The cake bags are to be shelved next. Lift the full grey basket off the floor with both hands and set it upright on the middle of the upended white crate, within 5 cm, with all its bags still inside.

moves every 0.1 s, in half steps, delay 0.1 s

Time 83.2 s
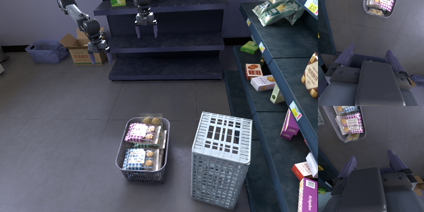C542 R399658529500600500401500511094e346593602 L467637560500600500401500511094e455587650

hold
B503501503
B512502510
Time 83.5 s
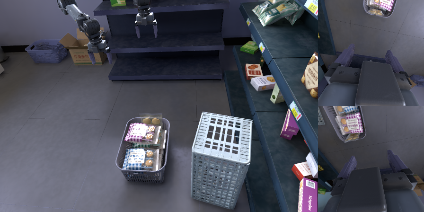C542 R399658529500600500401500511094e346593602 L467637561500600500401500511094e455587650

B525504519
B537507528
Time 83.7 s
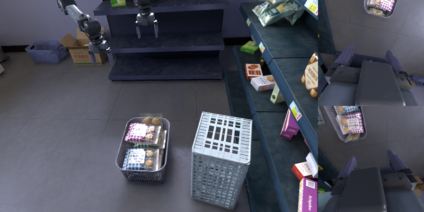C542 R401658527500600500400500509094e347593600 L469637560500600500400500509094e455587648

B546510535
B553512542
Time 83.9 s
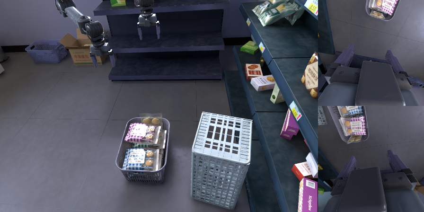C542 R406658517500600500400500504094e349593590 L472637553500600500400500504094e454587643

B558513546
B562513548
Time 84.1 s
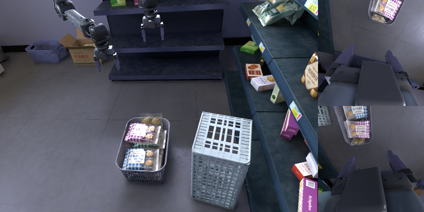C542 R415658506500600500400500497094e352593575 L479637546500600500400500497094e454587635

B562513548
B560513547
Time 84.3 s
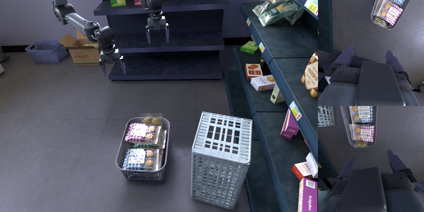C542 R425658493500600500401500490094e358593559 L486637538500600500401500490094e455587626

B555513544
B548511538
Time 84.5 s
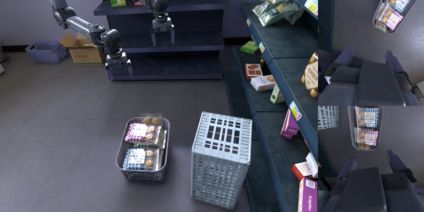C542 R436658482500600500401500483094e364593542 L493637531500600500401500483094e456587616

B539508531
B529506523
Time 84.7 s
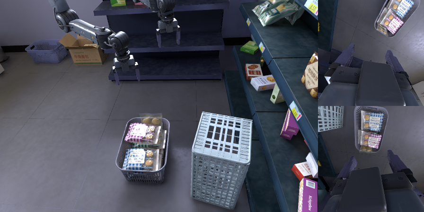C542 R446658474500600500403500477094e371593529 L500637527500600500403500477094e458587609

B517503513
hold
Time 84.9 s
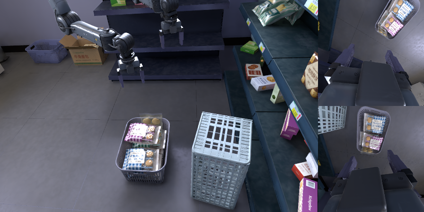C542 R451658470500600500403500474094e375593521 L503637524500600500403500474094e459587604

hold
hold
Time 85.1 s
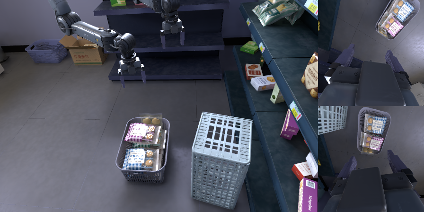C542 R451658470500600500403500474094e376593519 L504637524500600500403500474094e460587603

hold
hold
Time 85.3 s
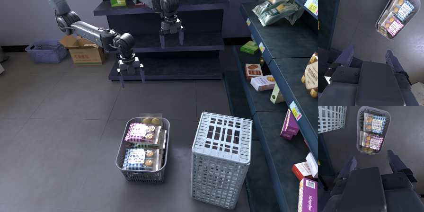C542 R450658471500600500403500474094e376593520 L503637525500600500403500474094e460587603

hold
hold
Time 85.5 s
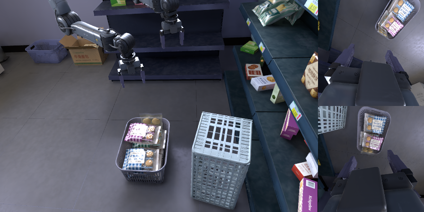C542 R451658470500600500403500474094e376593520 L504637524500600500403500474094e460587603

hold
hold
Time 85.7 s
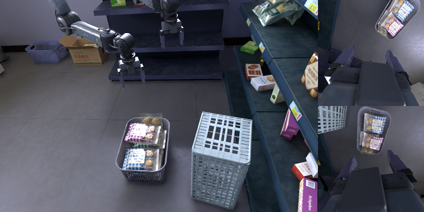C542 R451658471500600500403500474094e376593520 L503637525500600500403500474094e460587603

R489510501497502499460 L496516491500502500460
R477524502496506500460 L492534482497506499460
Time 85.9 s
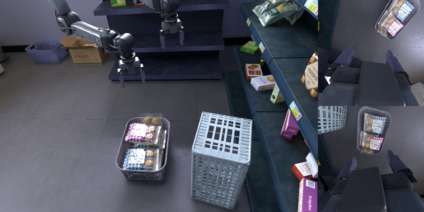C542 R451658470500600500403500474094e376593520 L503638524500600500403500474094e460587603

R458540504495510498460 L485556472497510499460
R447552505492512497500 L479576464497512497500
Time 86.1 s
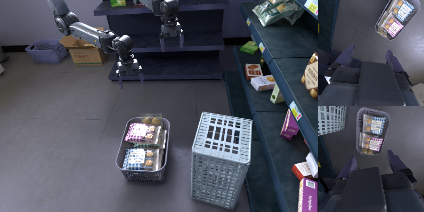C542 R447661471500600498403500477092e373594520 L502642522500600499403500477094e460588602

R439560506490514498460 L477588455495514498460
R437564507489514496464 L476592454495514498460
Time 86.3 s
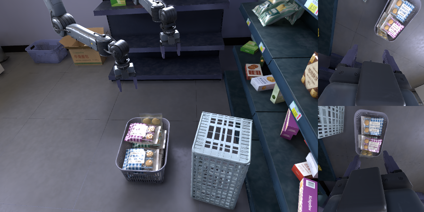C542 R441668471501600494402500482063e367595522 L500652517502600498402501482068e460589600

R434566506489514496500 L476594452495516498473
R434566506489516496500 L476594454494516496500
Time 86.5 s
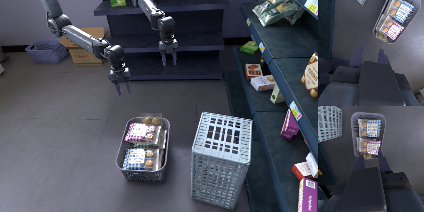C542 R434675472502600490401501488035e361596523 L497662512502600496401501487040e460590597

R435564508490516498500 L476592452494516496500
R433564507488516499500 L477594451495516498500
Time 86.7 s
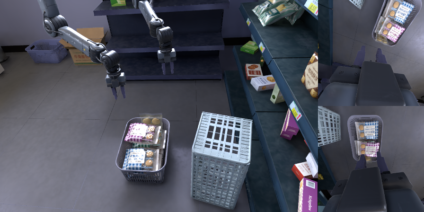C542 R427682473503599486400502494034e355596525 L495672507503600494400502494034e461592592

R434564506488514497500 L477594451493514499500
R436564505489514496500 L476592454493514499500
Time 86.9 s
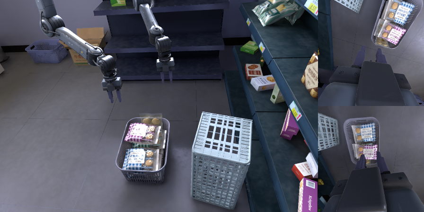C542 R420689474502598482400502499034e350596526 L492683501503600492400503500034e463594587

R442556507492514497500 L479582459495514498500
R452548505492512497500 L483568464497512497500
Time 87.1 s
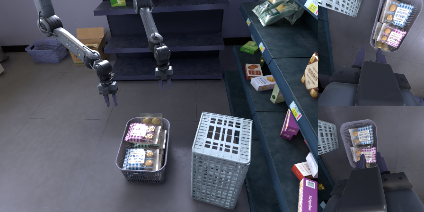C542 R412696474502598478400504505034e346596528 L489693496503599490400503505034e464595580

R465536501493508499500 L490550474497508497500
R475524503496506500500 L492534484497506499500
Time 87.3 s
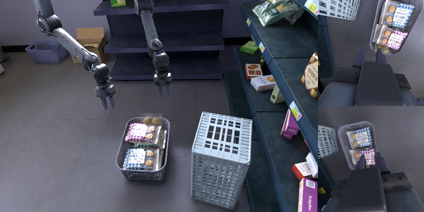C542 R408701475502597475400505509034e344596529 L488700493504599488401505509034e466596574

R488510503 L495516494
hold
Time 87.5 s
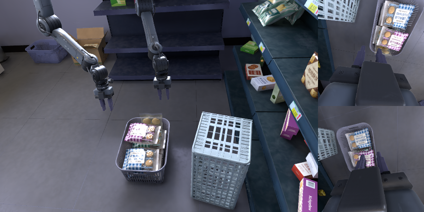C542 R405703475502597474401505510034e344596529 L487703491504599488401505511034e467597571

R502500499 L500500500
hold
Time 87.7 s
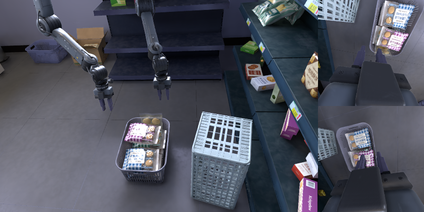C542 R405703475502597474401505511034e344596530 L487703491504599487401505511034e467597570

hold
R500504500e496504495 L500504500
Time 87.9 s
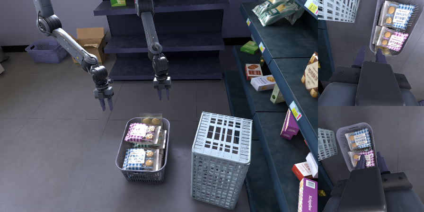C542 R405703475502597474401505510034e344596530 L487703491503599487401505511034e467597570

R500512500e496512495 L500512500e495512498
R500520500e497520497 L500520500e495520498
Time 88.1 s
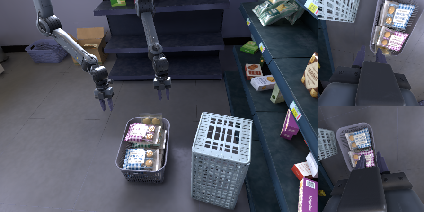C542 R405704475502597474401505510034e344596529 L487704491503599487401505511034e467597570

R501528502e498528501 L498528501e497528499
R500536500e498536501 L501536502e500536500
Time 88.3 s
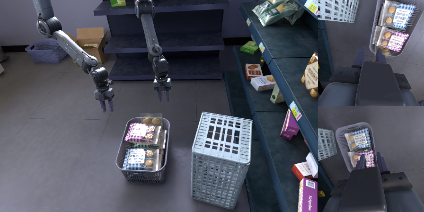C542 R405707475502597474401505510034e344598529 L487707491503599487401505511034e467599570

R500544500e503542501 L500544500e501540497
R500550500e506542499 L500550500e502542495
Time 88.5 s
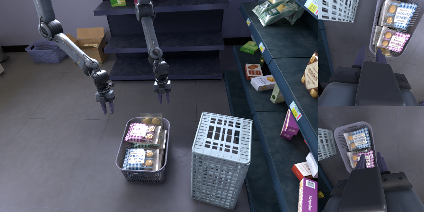C542 R405711475502597474401505510034e344602529 L487711491503599487401505511034e466603570

R500548500e504542498 L500548500e502542495
R500544500e502542499 L502544499e501542497
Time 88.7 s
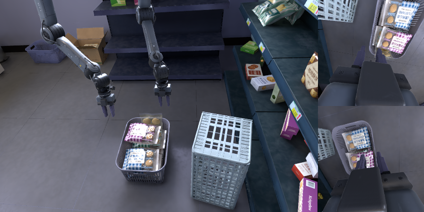C542 R405717475502597474401505510034e344607529 L487717491503599488401505511034e467608569

R500542500e500542500 L500540500e500542500
R500540500e498542501 L500540500e500542500
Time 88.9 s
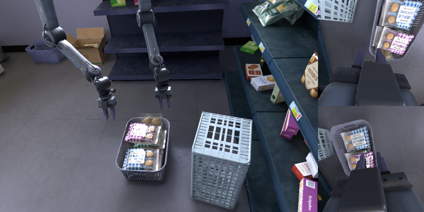C542 R405722475502597474401505510034e345612528 L487722491503599487401505511034e467612569

R500540500e498542501 L500542500e500542500
R500542500e500542500 L500542500e500542500
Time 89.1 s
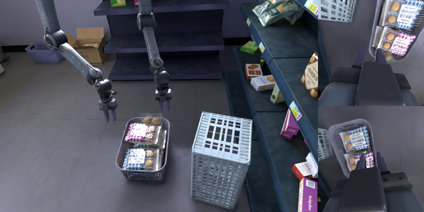C542 R405726475502597474401505510034e345616528 L487726491503599487401505511034e467617569

R500544500e500542500 L500542500e500542500
R500542500e498542501 L500540500e500542500
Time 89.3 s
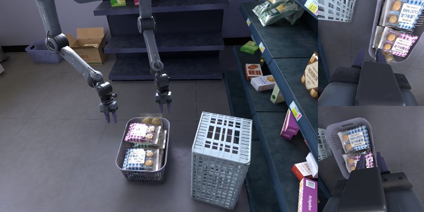C542 R405730475502597474401505510034e345621528 L487730491503599487401505511034e467621569

R500542500e498542501 L500542500e500542500
R500540500e498540501 L500540500e500542500
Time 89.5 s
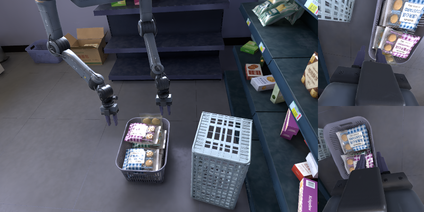C542 R405735475502597474401505510034e345626528 L487735491503599487401505511034e467626569

R500542500e500542500 L500542500e500542500
R500542500e500542500 L500544500e501542497
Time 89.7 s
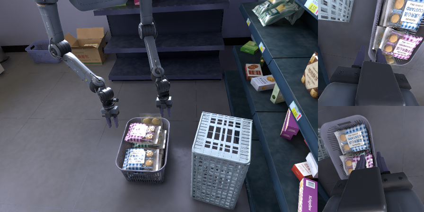C542 R405740475502597474401505510034e345630528 L487740491503599487401505511034e467631569

R500540500e498542501 L500542500e500542500
R500542500e498542501 L500540500e500542500
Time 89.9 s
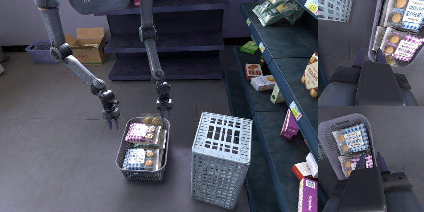C542 R405745475502597474401505510034e345635528 L487745491503599487401505511034e467635568

R500542500e500542500 L500542500e500542500
R500542500e500542500 L500542500e500542500
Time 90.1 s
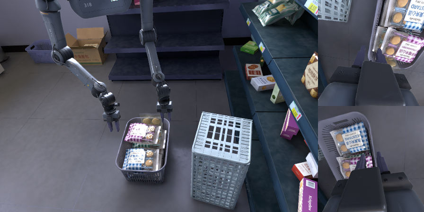C542 R405749475502597474401505510034e345639528 L487749491503599487401505511034e467640569

R500542500e498542501 L500540500e500542500
R500540500e498542501 L500540500e501542502
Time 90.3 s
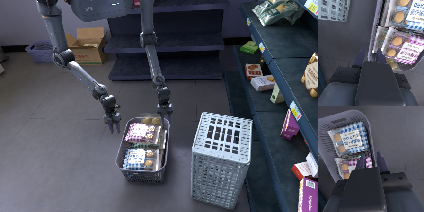C542 R405754475502597474401505510034e345644528 L487754491503599487401505511034e467645568

R500540500e498542501 L500542500e500542500
R500542500e498542501 L500542500e500542500
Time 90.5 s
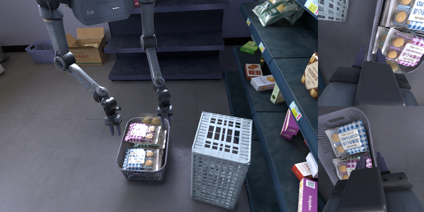C542 R405758475502597474401505510034e345649528 L487759491503599487401505511034e467649569

R500542500e500542500 L500542500e500542500
R500542500e500542500 L500542500e500542500
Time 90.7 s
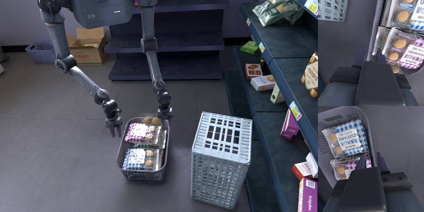C542 R405763475502597474401505510034e345653528 L487763491503599487401505511034e467654569

R500542500e500542500 L500542500e500542500
R500538500e496540502 L500538500e499542503
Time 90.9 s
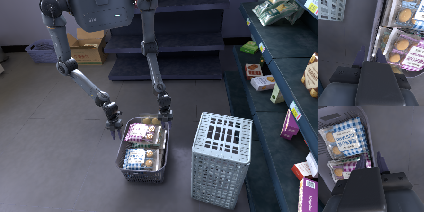C542 R405768475502597474401505510034e345658528 L487768491503599487401505511034e467659569

R500530500e492540502 L500530500e497540508
R500522500e492532502 L500522500e497532508
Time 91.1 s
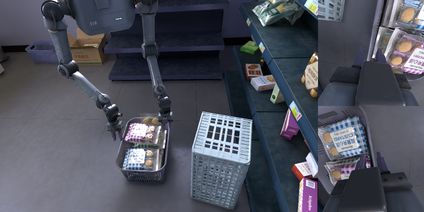C542 R405772475502597474401505510034e344663528 L487772491503599487401505511034e467663569

R500514500e496518502 L498514501e499518503
R500506500
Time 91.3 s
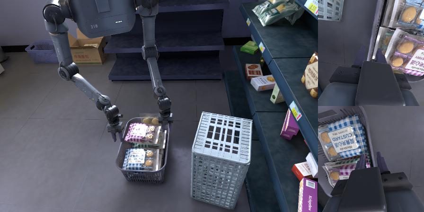C542 R405774475502597474401505510034e343666529 L487774491503599487401505511034e466667570

hold
hold
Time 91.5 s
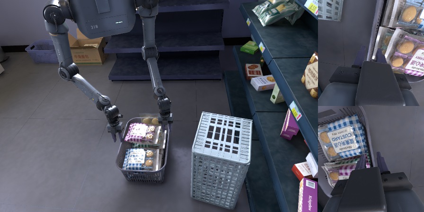C542 R405774475502597474401505510034e343667529 L487774491503599487401505511034e466668570

hold
hold
R502516499 L502516499
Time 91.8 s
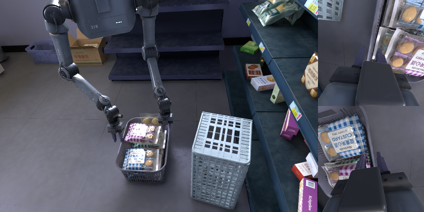C542 R405774475502597474401505510034e343667529 L487774491503599487401505511034e466668570

R503534497 L505534496
R506552495 L506552495
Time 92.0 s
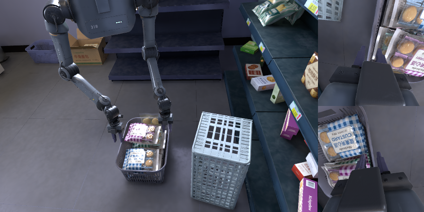C542 R405775475502597474401505510034e345667528 L487776491503599487401505511034e467668569

R506562493 L507562492
R505560496501500497500 L505560496
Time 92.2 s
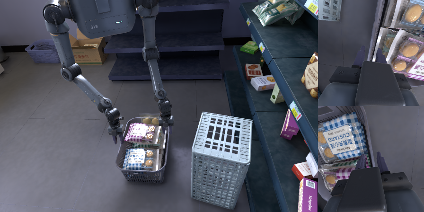C542 R406781474502597474401505510034e349667527 L488781491503599487401505511034e468668564

R502552499 L502550499
R498542501 L498542501
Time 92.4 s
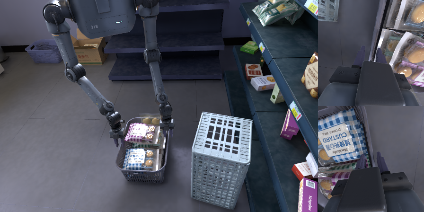C542 R407788474503597474401506511034e356667524 L488788490504599487401505511034e471668557

R499532503 L498532501
R500518500 L500518500
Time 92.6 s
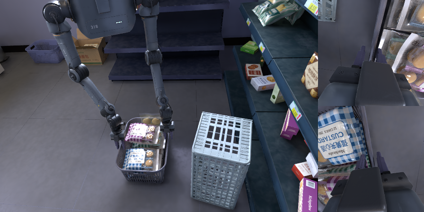C542 R406793474503597474401506510034e362667521 L488793490503599487401505511034e473667551

hold
R498500501
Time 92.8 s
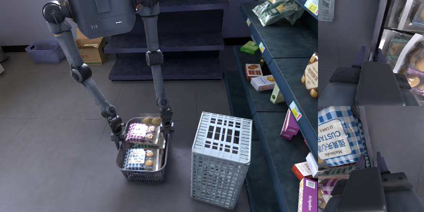C542 R407795474503597474401506510034e366666519 L488795490503599487401505511034e475666547

hold
hold
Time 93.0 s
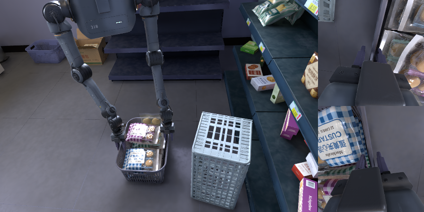C542 R407795474503597474401506510034e366666519 L488795490503599487401505511034e475666547

hold
R501500497500500500466 L500500500500500500466
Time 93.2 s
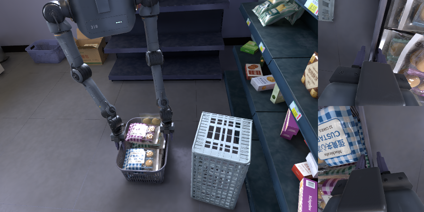C542 R406795474503597474401506510034e366666519 L488795490503599487401505511034e475666547

L500500500
hold
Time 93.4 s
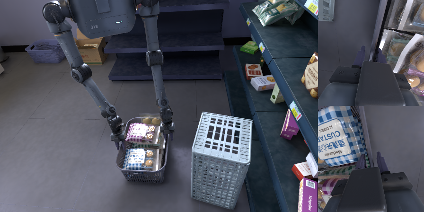C542 R406795474503597474401506510034e366666519 L488795490503599487401505511034e475666547

hold
hold
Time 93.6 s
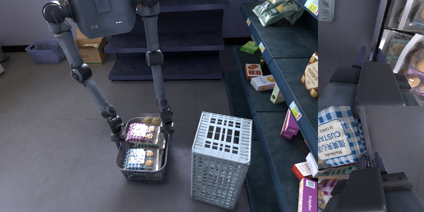C542 R406795474503597474401506510017e366666519 L488795490503599487401505511034e475666547

hold
hold
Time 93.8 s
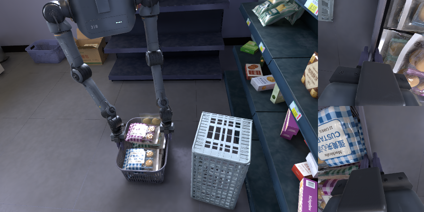C542 R406795474503597474401506511014e366666519 L488795490503599488401504511017e475666547

hold
hold
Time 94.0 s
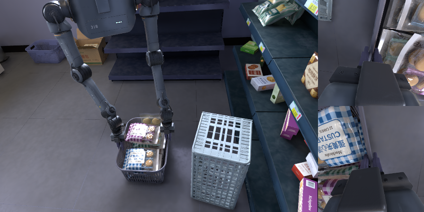C542 R406795474503597474401506511014e366666519 L488795490501599488401502510016e475666547

hold
hold
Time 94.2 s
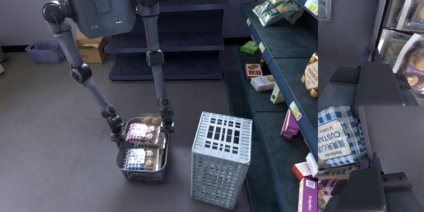C542 R406795474503597474401506511014e366666519 L488795490500599488401501510016e475666547

hold
L506500499
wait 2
R501496502e499496498 L506496499e493498503
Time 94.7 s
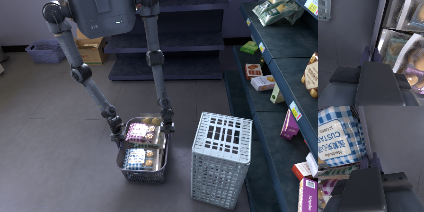C542 R406795474503597474401506511014e366666519 L488795490499599488401501510016e476666547

R501486502e499488498 L506486499e491488504
R500470500e497474499 L508470498e491474504
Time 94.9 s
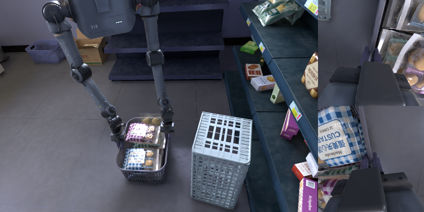C542 R406795474504597474401507511014e366666519 L487795490499599488401501511016e476666547

R502454495e492462502 L509456496e492462506
R501436493e466462513 L507446492e488460517
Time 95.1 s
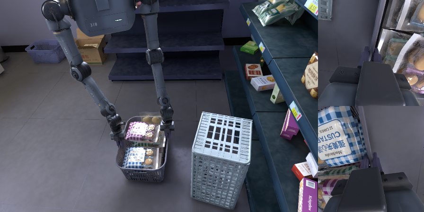C542 R406791475504597474401507511014e366663519 L487791491499599488401501511016e475663547

R501434493e463464515 L507444492e486462522
R500444496e481462507 L506450495e488462512
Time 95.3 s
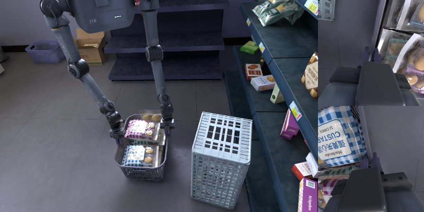C542 R407785474503597474401506511014e364659520 L488785490498599488401500511016e475659548

R499450498501498502500e488460503 L505454497e490460507
R503452497e492460502 L509456496e493460503
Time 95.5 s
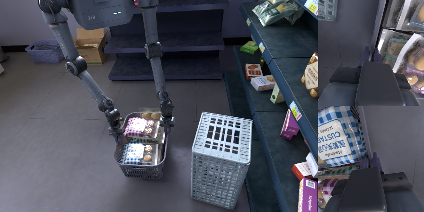C542 R406780475503596474401506511014e362655521 L487780491499599487401500511016e474654550

R504452494e494460501 L511456495e493460503
R504454494e497460499 L510458493e494460501
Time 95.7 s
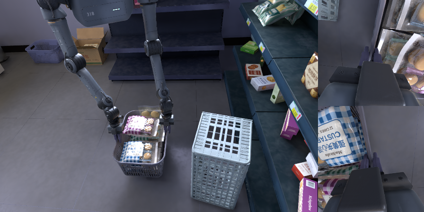C542 R406775475503596474401506512014e362650521 L487776491498599488401500511016e474650550

R502454495e496460500 L508458494e494460501
R500452496e492460502 L507456497e491460504
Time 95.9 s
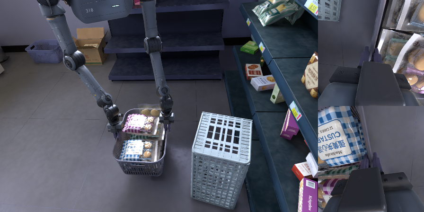C542 R406772475503596474401506511014e362646521 L487773491498599487401500511016e475645550

R501452497e494460501 L507456497e491460504
R501458497e501458497 L507462497e496458495
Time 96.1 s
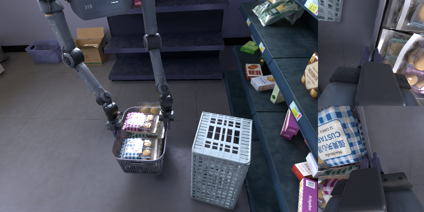C542 R406766475503596474401506511014e362641521 L487767491498599487401500511016e474641550

R502466495e516458491 L509470496e501456478
Re527470483 Le499474483
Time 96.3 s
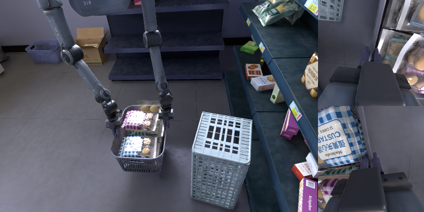C542 R406763475503596474401507511014e363637521 L487763491498599487401500511016e475636549

L512492492
R503494497
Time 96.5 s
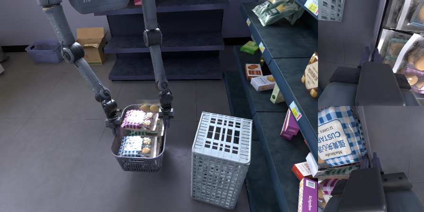C542 R406762474504596474401507511014e365633520 L487762490498599487401500511016e476632546

hold
hold
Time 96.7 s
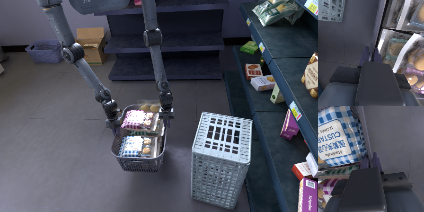C542 R406762474504596474401507511014e365633520 L488762491499599487401500511016e476633547

R502476495 L508480494
R503456492 L510460493
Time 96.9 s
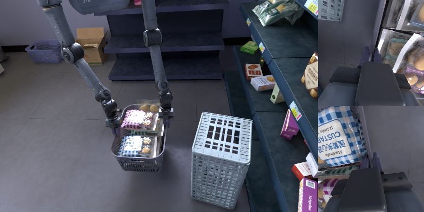C542 R406762475503597474401507511014e365633520 L487762491498599488401500511016e476633547

R500436496 L506440495
R497420499 L504424498
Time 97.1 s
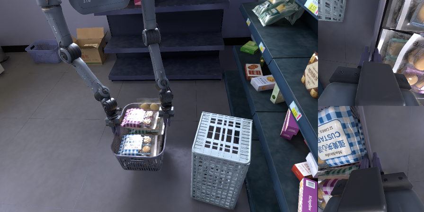C542 R407757474503597474401506511014e360634523 L488757490499599488401500511015e473634553

R498400496 L505406497
R503388492e425494519 L510394493
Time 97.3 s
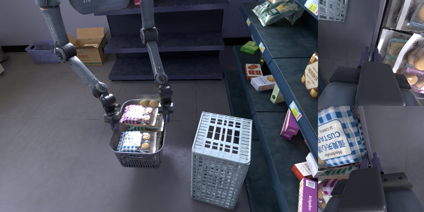C542 R406748475503597475401506511014e352635526 L488748491498599488401500511015e470635561

R508382490e436490510 L515388489
R510382489e449492508 L517388485
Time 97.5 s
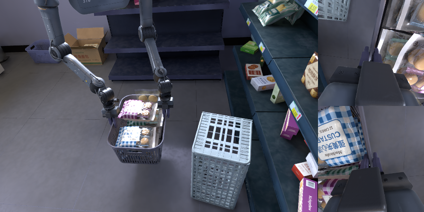C542 R407737475503597475401506511014e344634529 L488737491498599488401499511015e466635569

R512382488e460494503 L519390485
R514384487e468494497 L520390486
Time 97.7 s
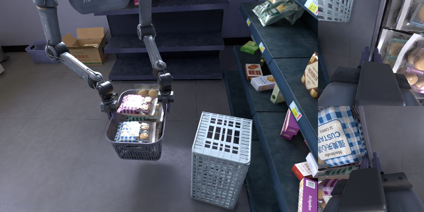C542 R408725474503597475401506511014e338633531 L489725490498599488401500511015e464634574

R519384485e480494489 L526390484
R523384483e490496483 L531390481
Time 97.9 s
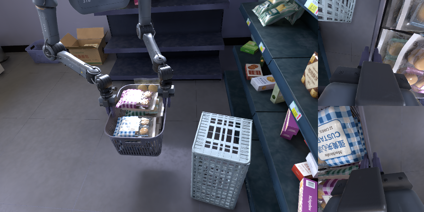C542 R409713473503597475401506511014e335633531 L490714489498599488401499510015e463634577

R530384480 L538390478
R536386477 L543392474
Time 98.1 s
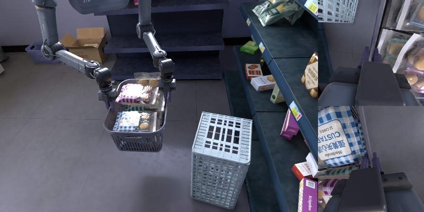C542 R412702472503597475401506511014e333632530 L493702488498599489401499510015e463634578

R543390474 L550396470
R550394470 L557398467
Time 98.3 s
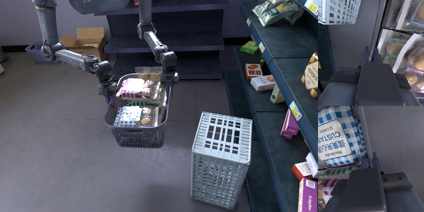C542 R415691470503597475401506511014e334632527 L497692486498599489401499511015e464634577

R559400466 L567400463
R567406463 L575408461
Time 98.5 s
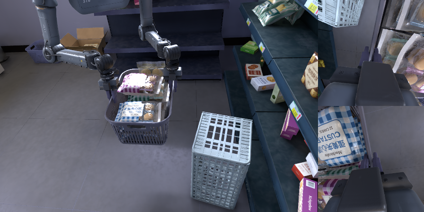C542 R421681467503597474401506511014e338633523 L502681483498599488401499511015e467635573

R576418460 L582420458
R579432457 L586434456
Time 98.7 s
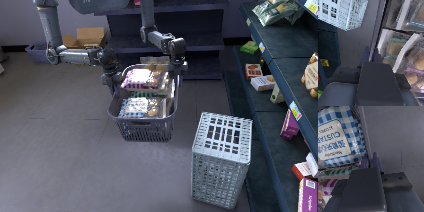C542 R428672463503597474401506511014e345633518 L509672479498599488401499511015e470635567

R576448460 L582452458
R567462465 L574468464
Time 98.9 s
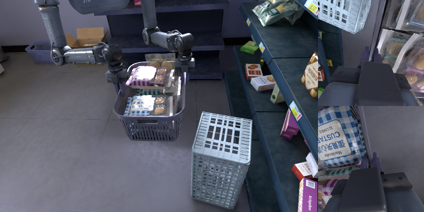C542 R437666458503596474401506511014e354632512 L518666475498599488401500511015e474635559

R552476474 L558482473
R534484482 L540490482
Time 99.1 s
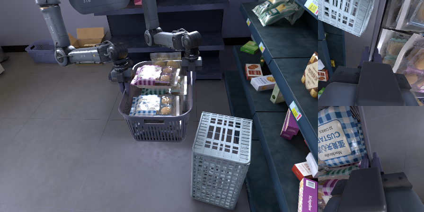C542 R444664455503596474401506511014e361631508 L525664471498599487401499511015e478634552

R516490492 L522494490
R505490497 L512494497
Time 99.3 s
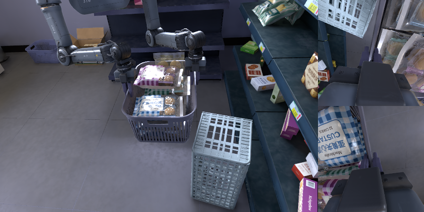C542 R447664453503596474401506511014e365630506 L528664470498599487401499511015e480633549

hold
hold
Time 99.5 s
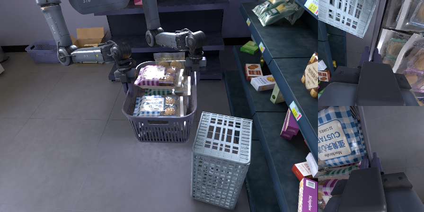C542 R447664453503596474401506511014e366629506 L528664470498599487401499510015e480633548

hold
B506504503
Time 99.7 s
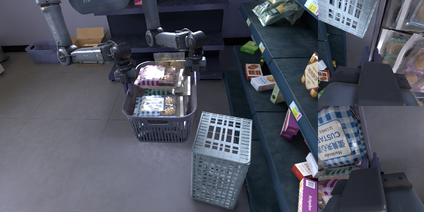C542 R447664453503596474401506511014e366629506 L528664470498599487401499510015e480633548

B516510507
L515492493500500487500 B526517512
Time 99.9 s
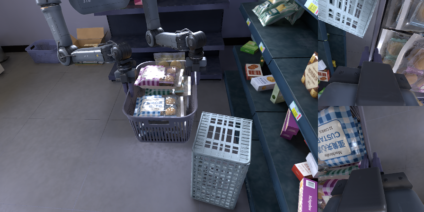C542 R448664453503596474401506511014e367629505 L529664470498599488400499510015e481633548

B536523516
L519488489 B544529520
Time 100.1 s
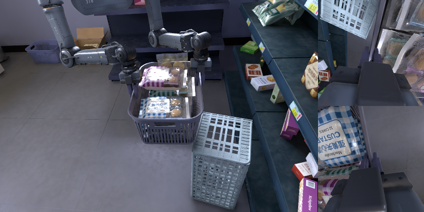C542 R456664448503596474401506509014e372630501 L536664467498599488400499508015e486633545

B549532523
B552534524
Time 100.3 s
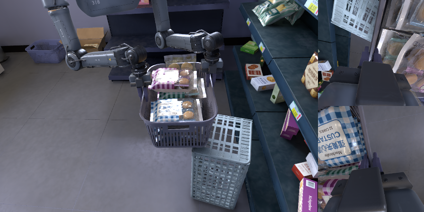C542 R469664441505596474400506505014e383630492 L549664462499599487400499505015e495633540

B552534524
B550533523
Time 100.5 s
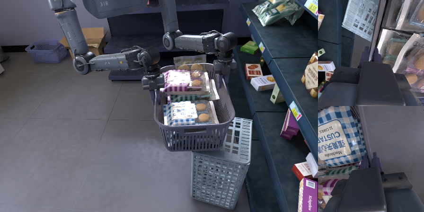C542 R484664434506596474400506502014e395630482 L563664458499599487400499501015e505633534

B545530521
B538525518
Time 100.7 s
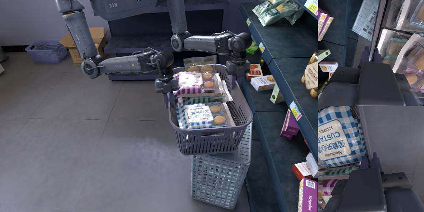C542 R499663427507596474400506498014e408630472 L577663454500599487400500497015e516633528

B530519514
B520512509
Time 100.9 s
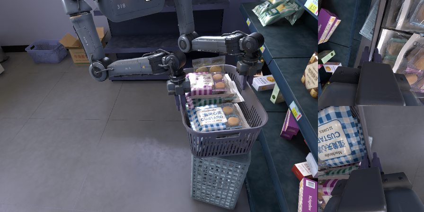C542 R510663423507596474400507496014e419630465 L587663452500599487400500495015e525633524

B509505504
hold
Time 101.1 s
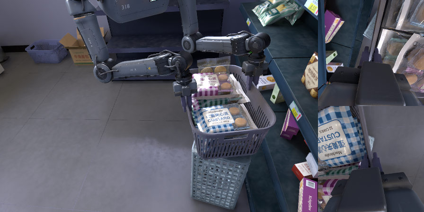C542 R515663421508596474400507494014e424630461 L592663451501599487400500494015e530633522

hold
hold
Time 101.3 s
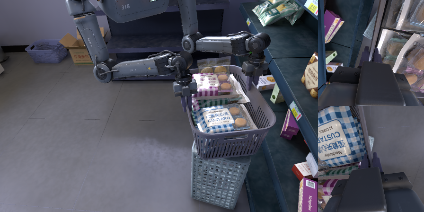C542 R513664422508596474400506494014e425630461 L591664451500599487400500494015e531633521

hold
hold
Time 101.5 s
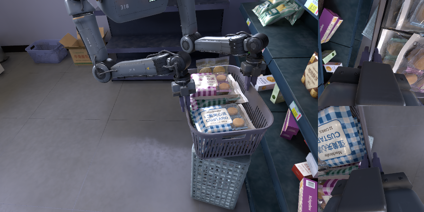C542 R512664422507596475400506495014e424630461 L590664452500599488400499494015e530633522

hold
hold
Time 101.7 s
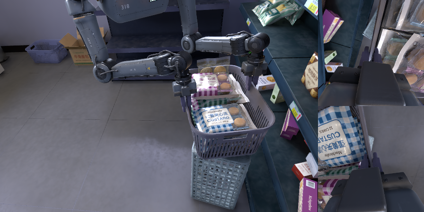C542 R513663422508596474400506494014e425630461 L591663451500599487400500494015e530633522

hold
hold
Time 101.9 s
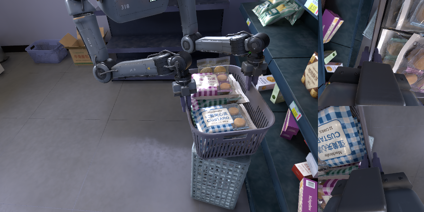C542 R513664422508596474400506494014e425630461 L590664452500599487400500494015e530633521

R515490489500500500500 L516494486500500500500
R527492477 L528494474
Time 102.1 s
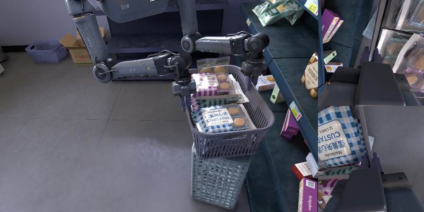C542 R513664422508596475400506494014e425630461 L590664452500599488400499494015e530633522

R541496464 L542498463
R547506463 L550506460
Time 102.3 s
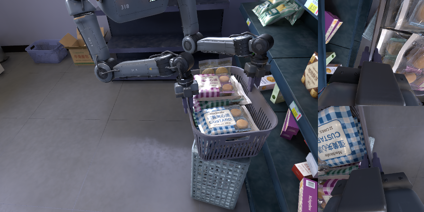C542 R516664419508596474400507495014e427629460 L593664448497599487400496494014e532632517

R534514473 L537516470
R517520488 L519522485
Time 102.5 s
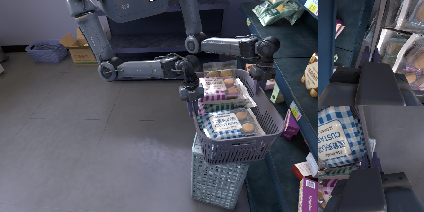C542 R521666415508596474400507495014e432627459 L598666444497599487400496494014e535630513

R503520497 L506524495501500493500
R500516500 L502518499
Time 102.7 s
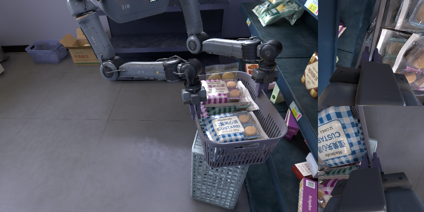C542 R522669414508596474400507495014e434627459 L600669443497599487400496494014e536630512

R504512498 L505512497
R505508497501500502500 L509508496
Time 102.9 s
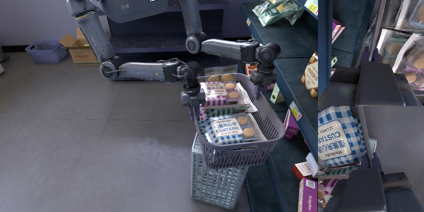C542 R522672414508596474400507495014e434627460 L599672444497599487400496494014e536630512

R504506500 L507506497
hold
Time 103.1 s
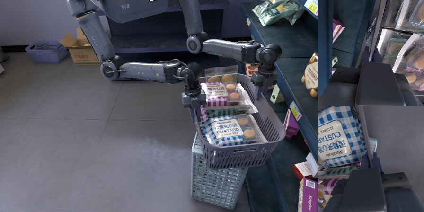C542 R523672413509596475400508495014e434627461 L600672443497599488400496494014e537629512

hold
R499508503499500503540 L502506499498500492540
R499508503499500503540 L502506499498500492540
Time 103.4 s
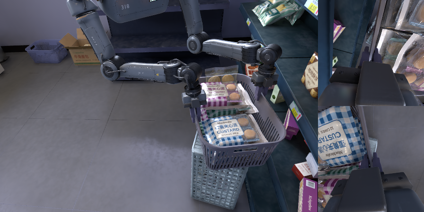C542 R523672413509596475400508495014e434627461 L600672443497599488400496494014e537629512

R499506503499500503540 L502504499498500492540
R498504501499500503540 L501504502498500492540
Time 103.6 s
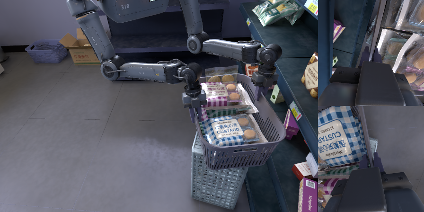C542 R523673414509596475400508495027e434627461 L600672443497599488400496494015e537629512

R495500498499500503528 L501502502499500494540
R496498500 L498496501498500496526
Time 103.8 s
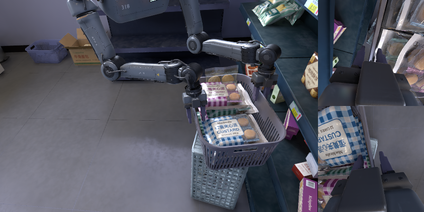C542 R523673414508596475400507495054e434627460 L600673443499599488400498494043e537630513

R498482501498502501500 L500482500497500497500
R499462503494502501500 L501464502495500498500
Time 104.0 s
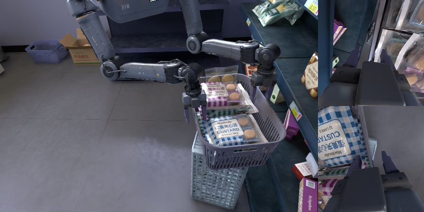C542 R523672414508596474400506495062e434627460 L600672443500599487400499494062e536630513

R499438503489500501500 L502438499491500500500
R496420502488500499500 L500420500488500499500
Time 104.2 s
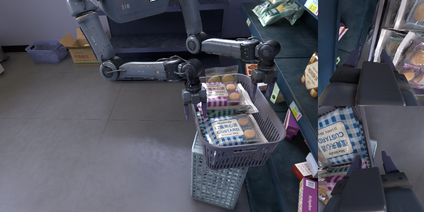C542 R523667414507596471400506495062e434626458 L600667443501599485400500494062e536630513

R496416502488502499500 L500416500487500500500
R497426503489502501500 L502424499489498501500
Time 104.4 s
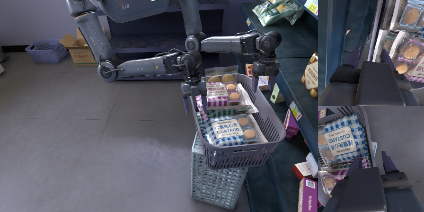C542 R522658414508594467400507495062e432625455 L600658443501598480400500494062e535630512

R500444504491500500500 L502442499491498500500
R501462502494500501500 L502462499
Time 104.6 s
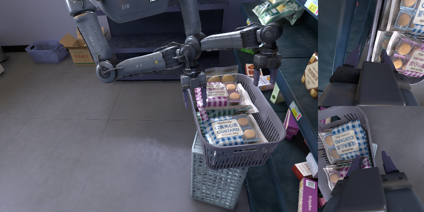C542 R522650415508593463400507495062e432624451 L600650443501597476400500493062e534629510

R498482501 L498482501498502501500
hold
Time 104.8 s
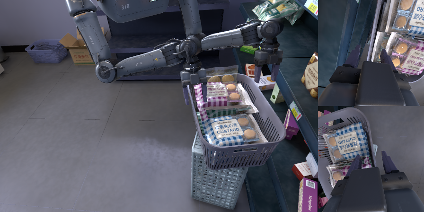C542 R522647415508592461400506495062e432622449 L600647443501597474400500493062e534629509

L500500500500500500500
hold
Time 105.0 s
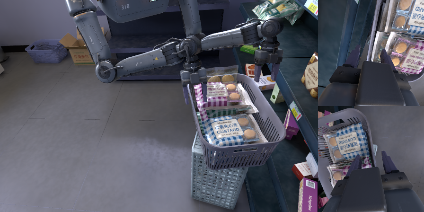C542 R522646415508592461400506495062e432622448 L600646443501597474400499494062e534629509

hold
hold
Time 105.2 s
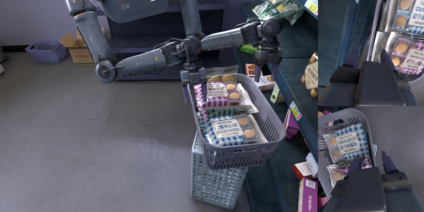C542 R522646415507592461400506495062e432622448 L600646443501597474400500494062e534629509

hold
hold
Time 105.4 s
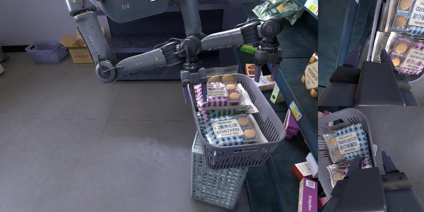C542 R522646415507592461400506495062e432622448 L600646443501597474400500494062e534629509

hold
hold
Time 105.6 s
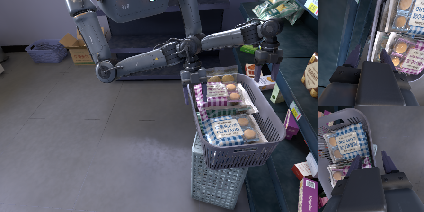C542 R522647415507592461400506495062e432622448 L600646443501597474400500494062e534629509

done
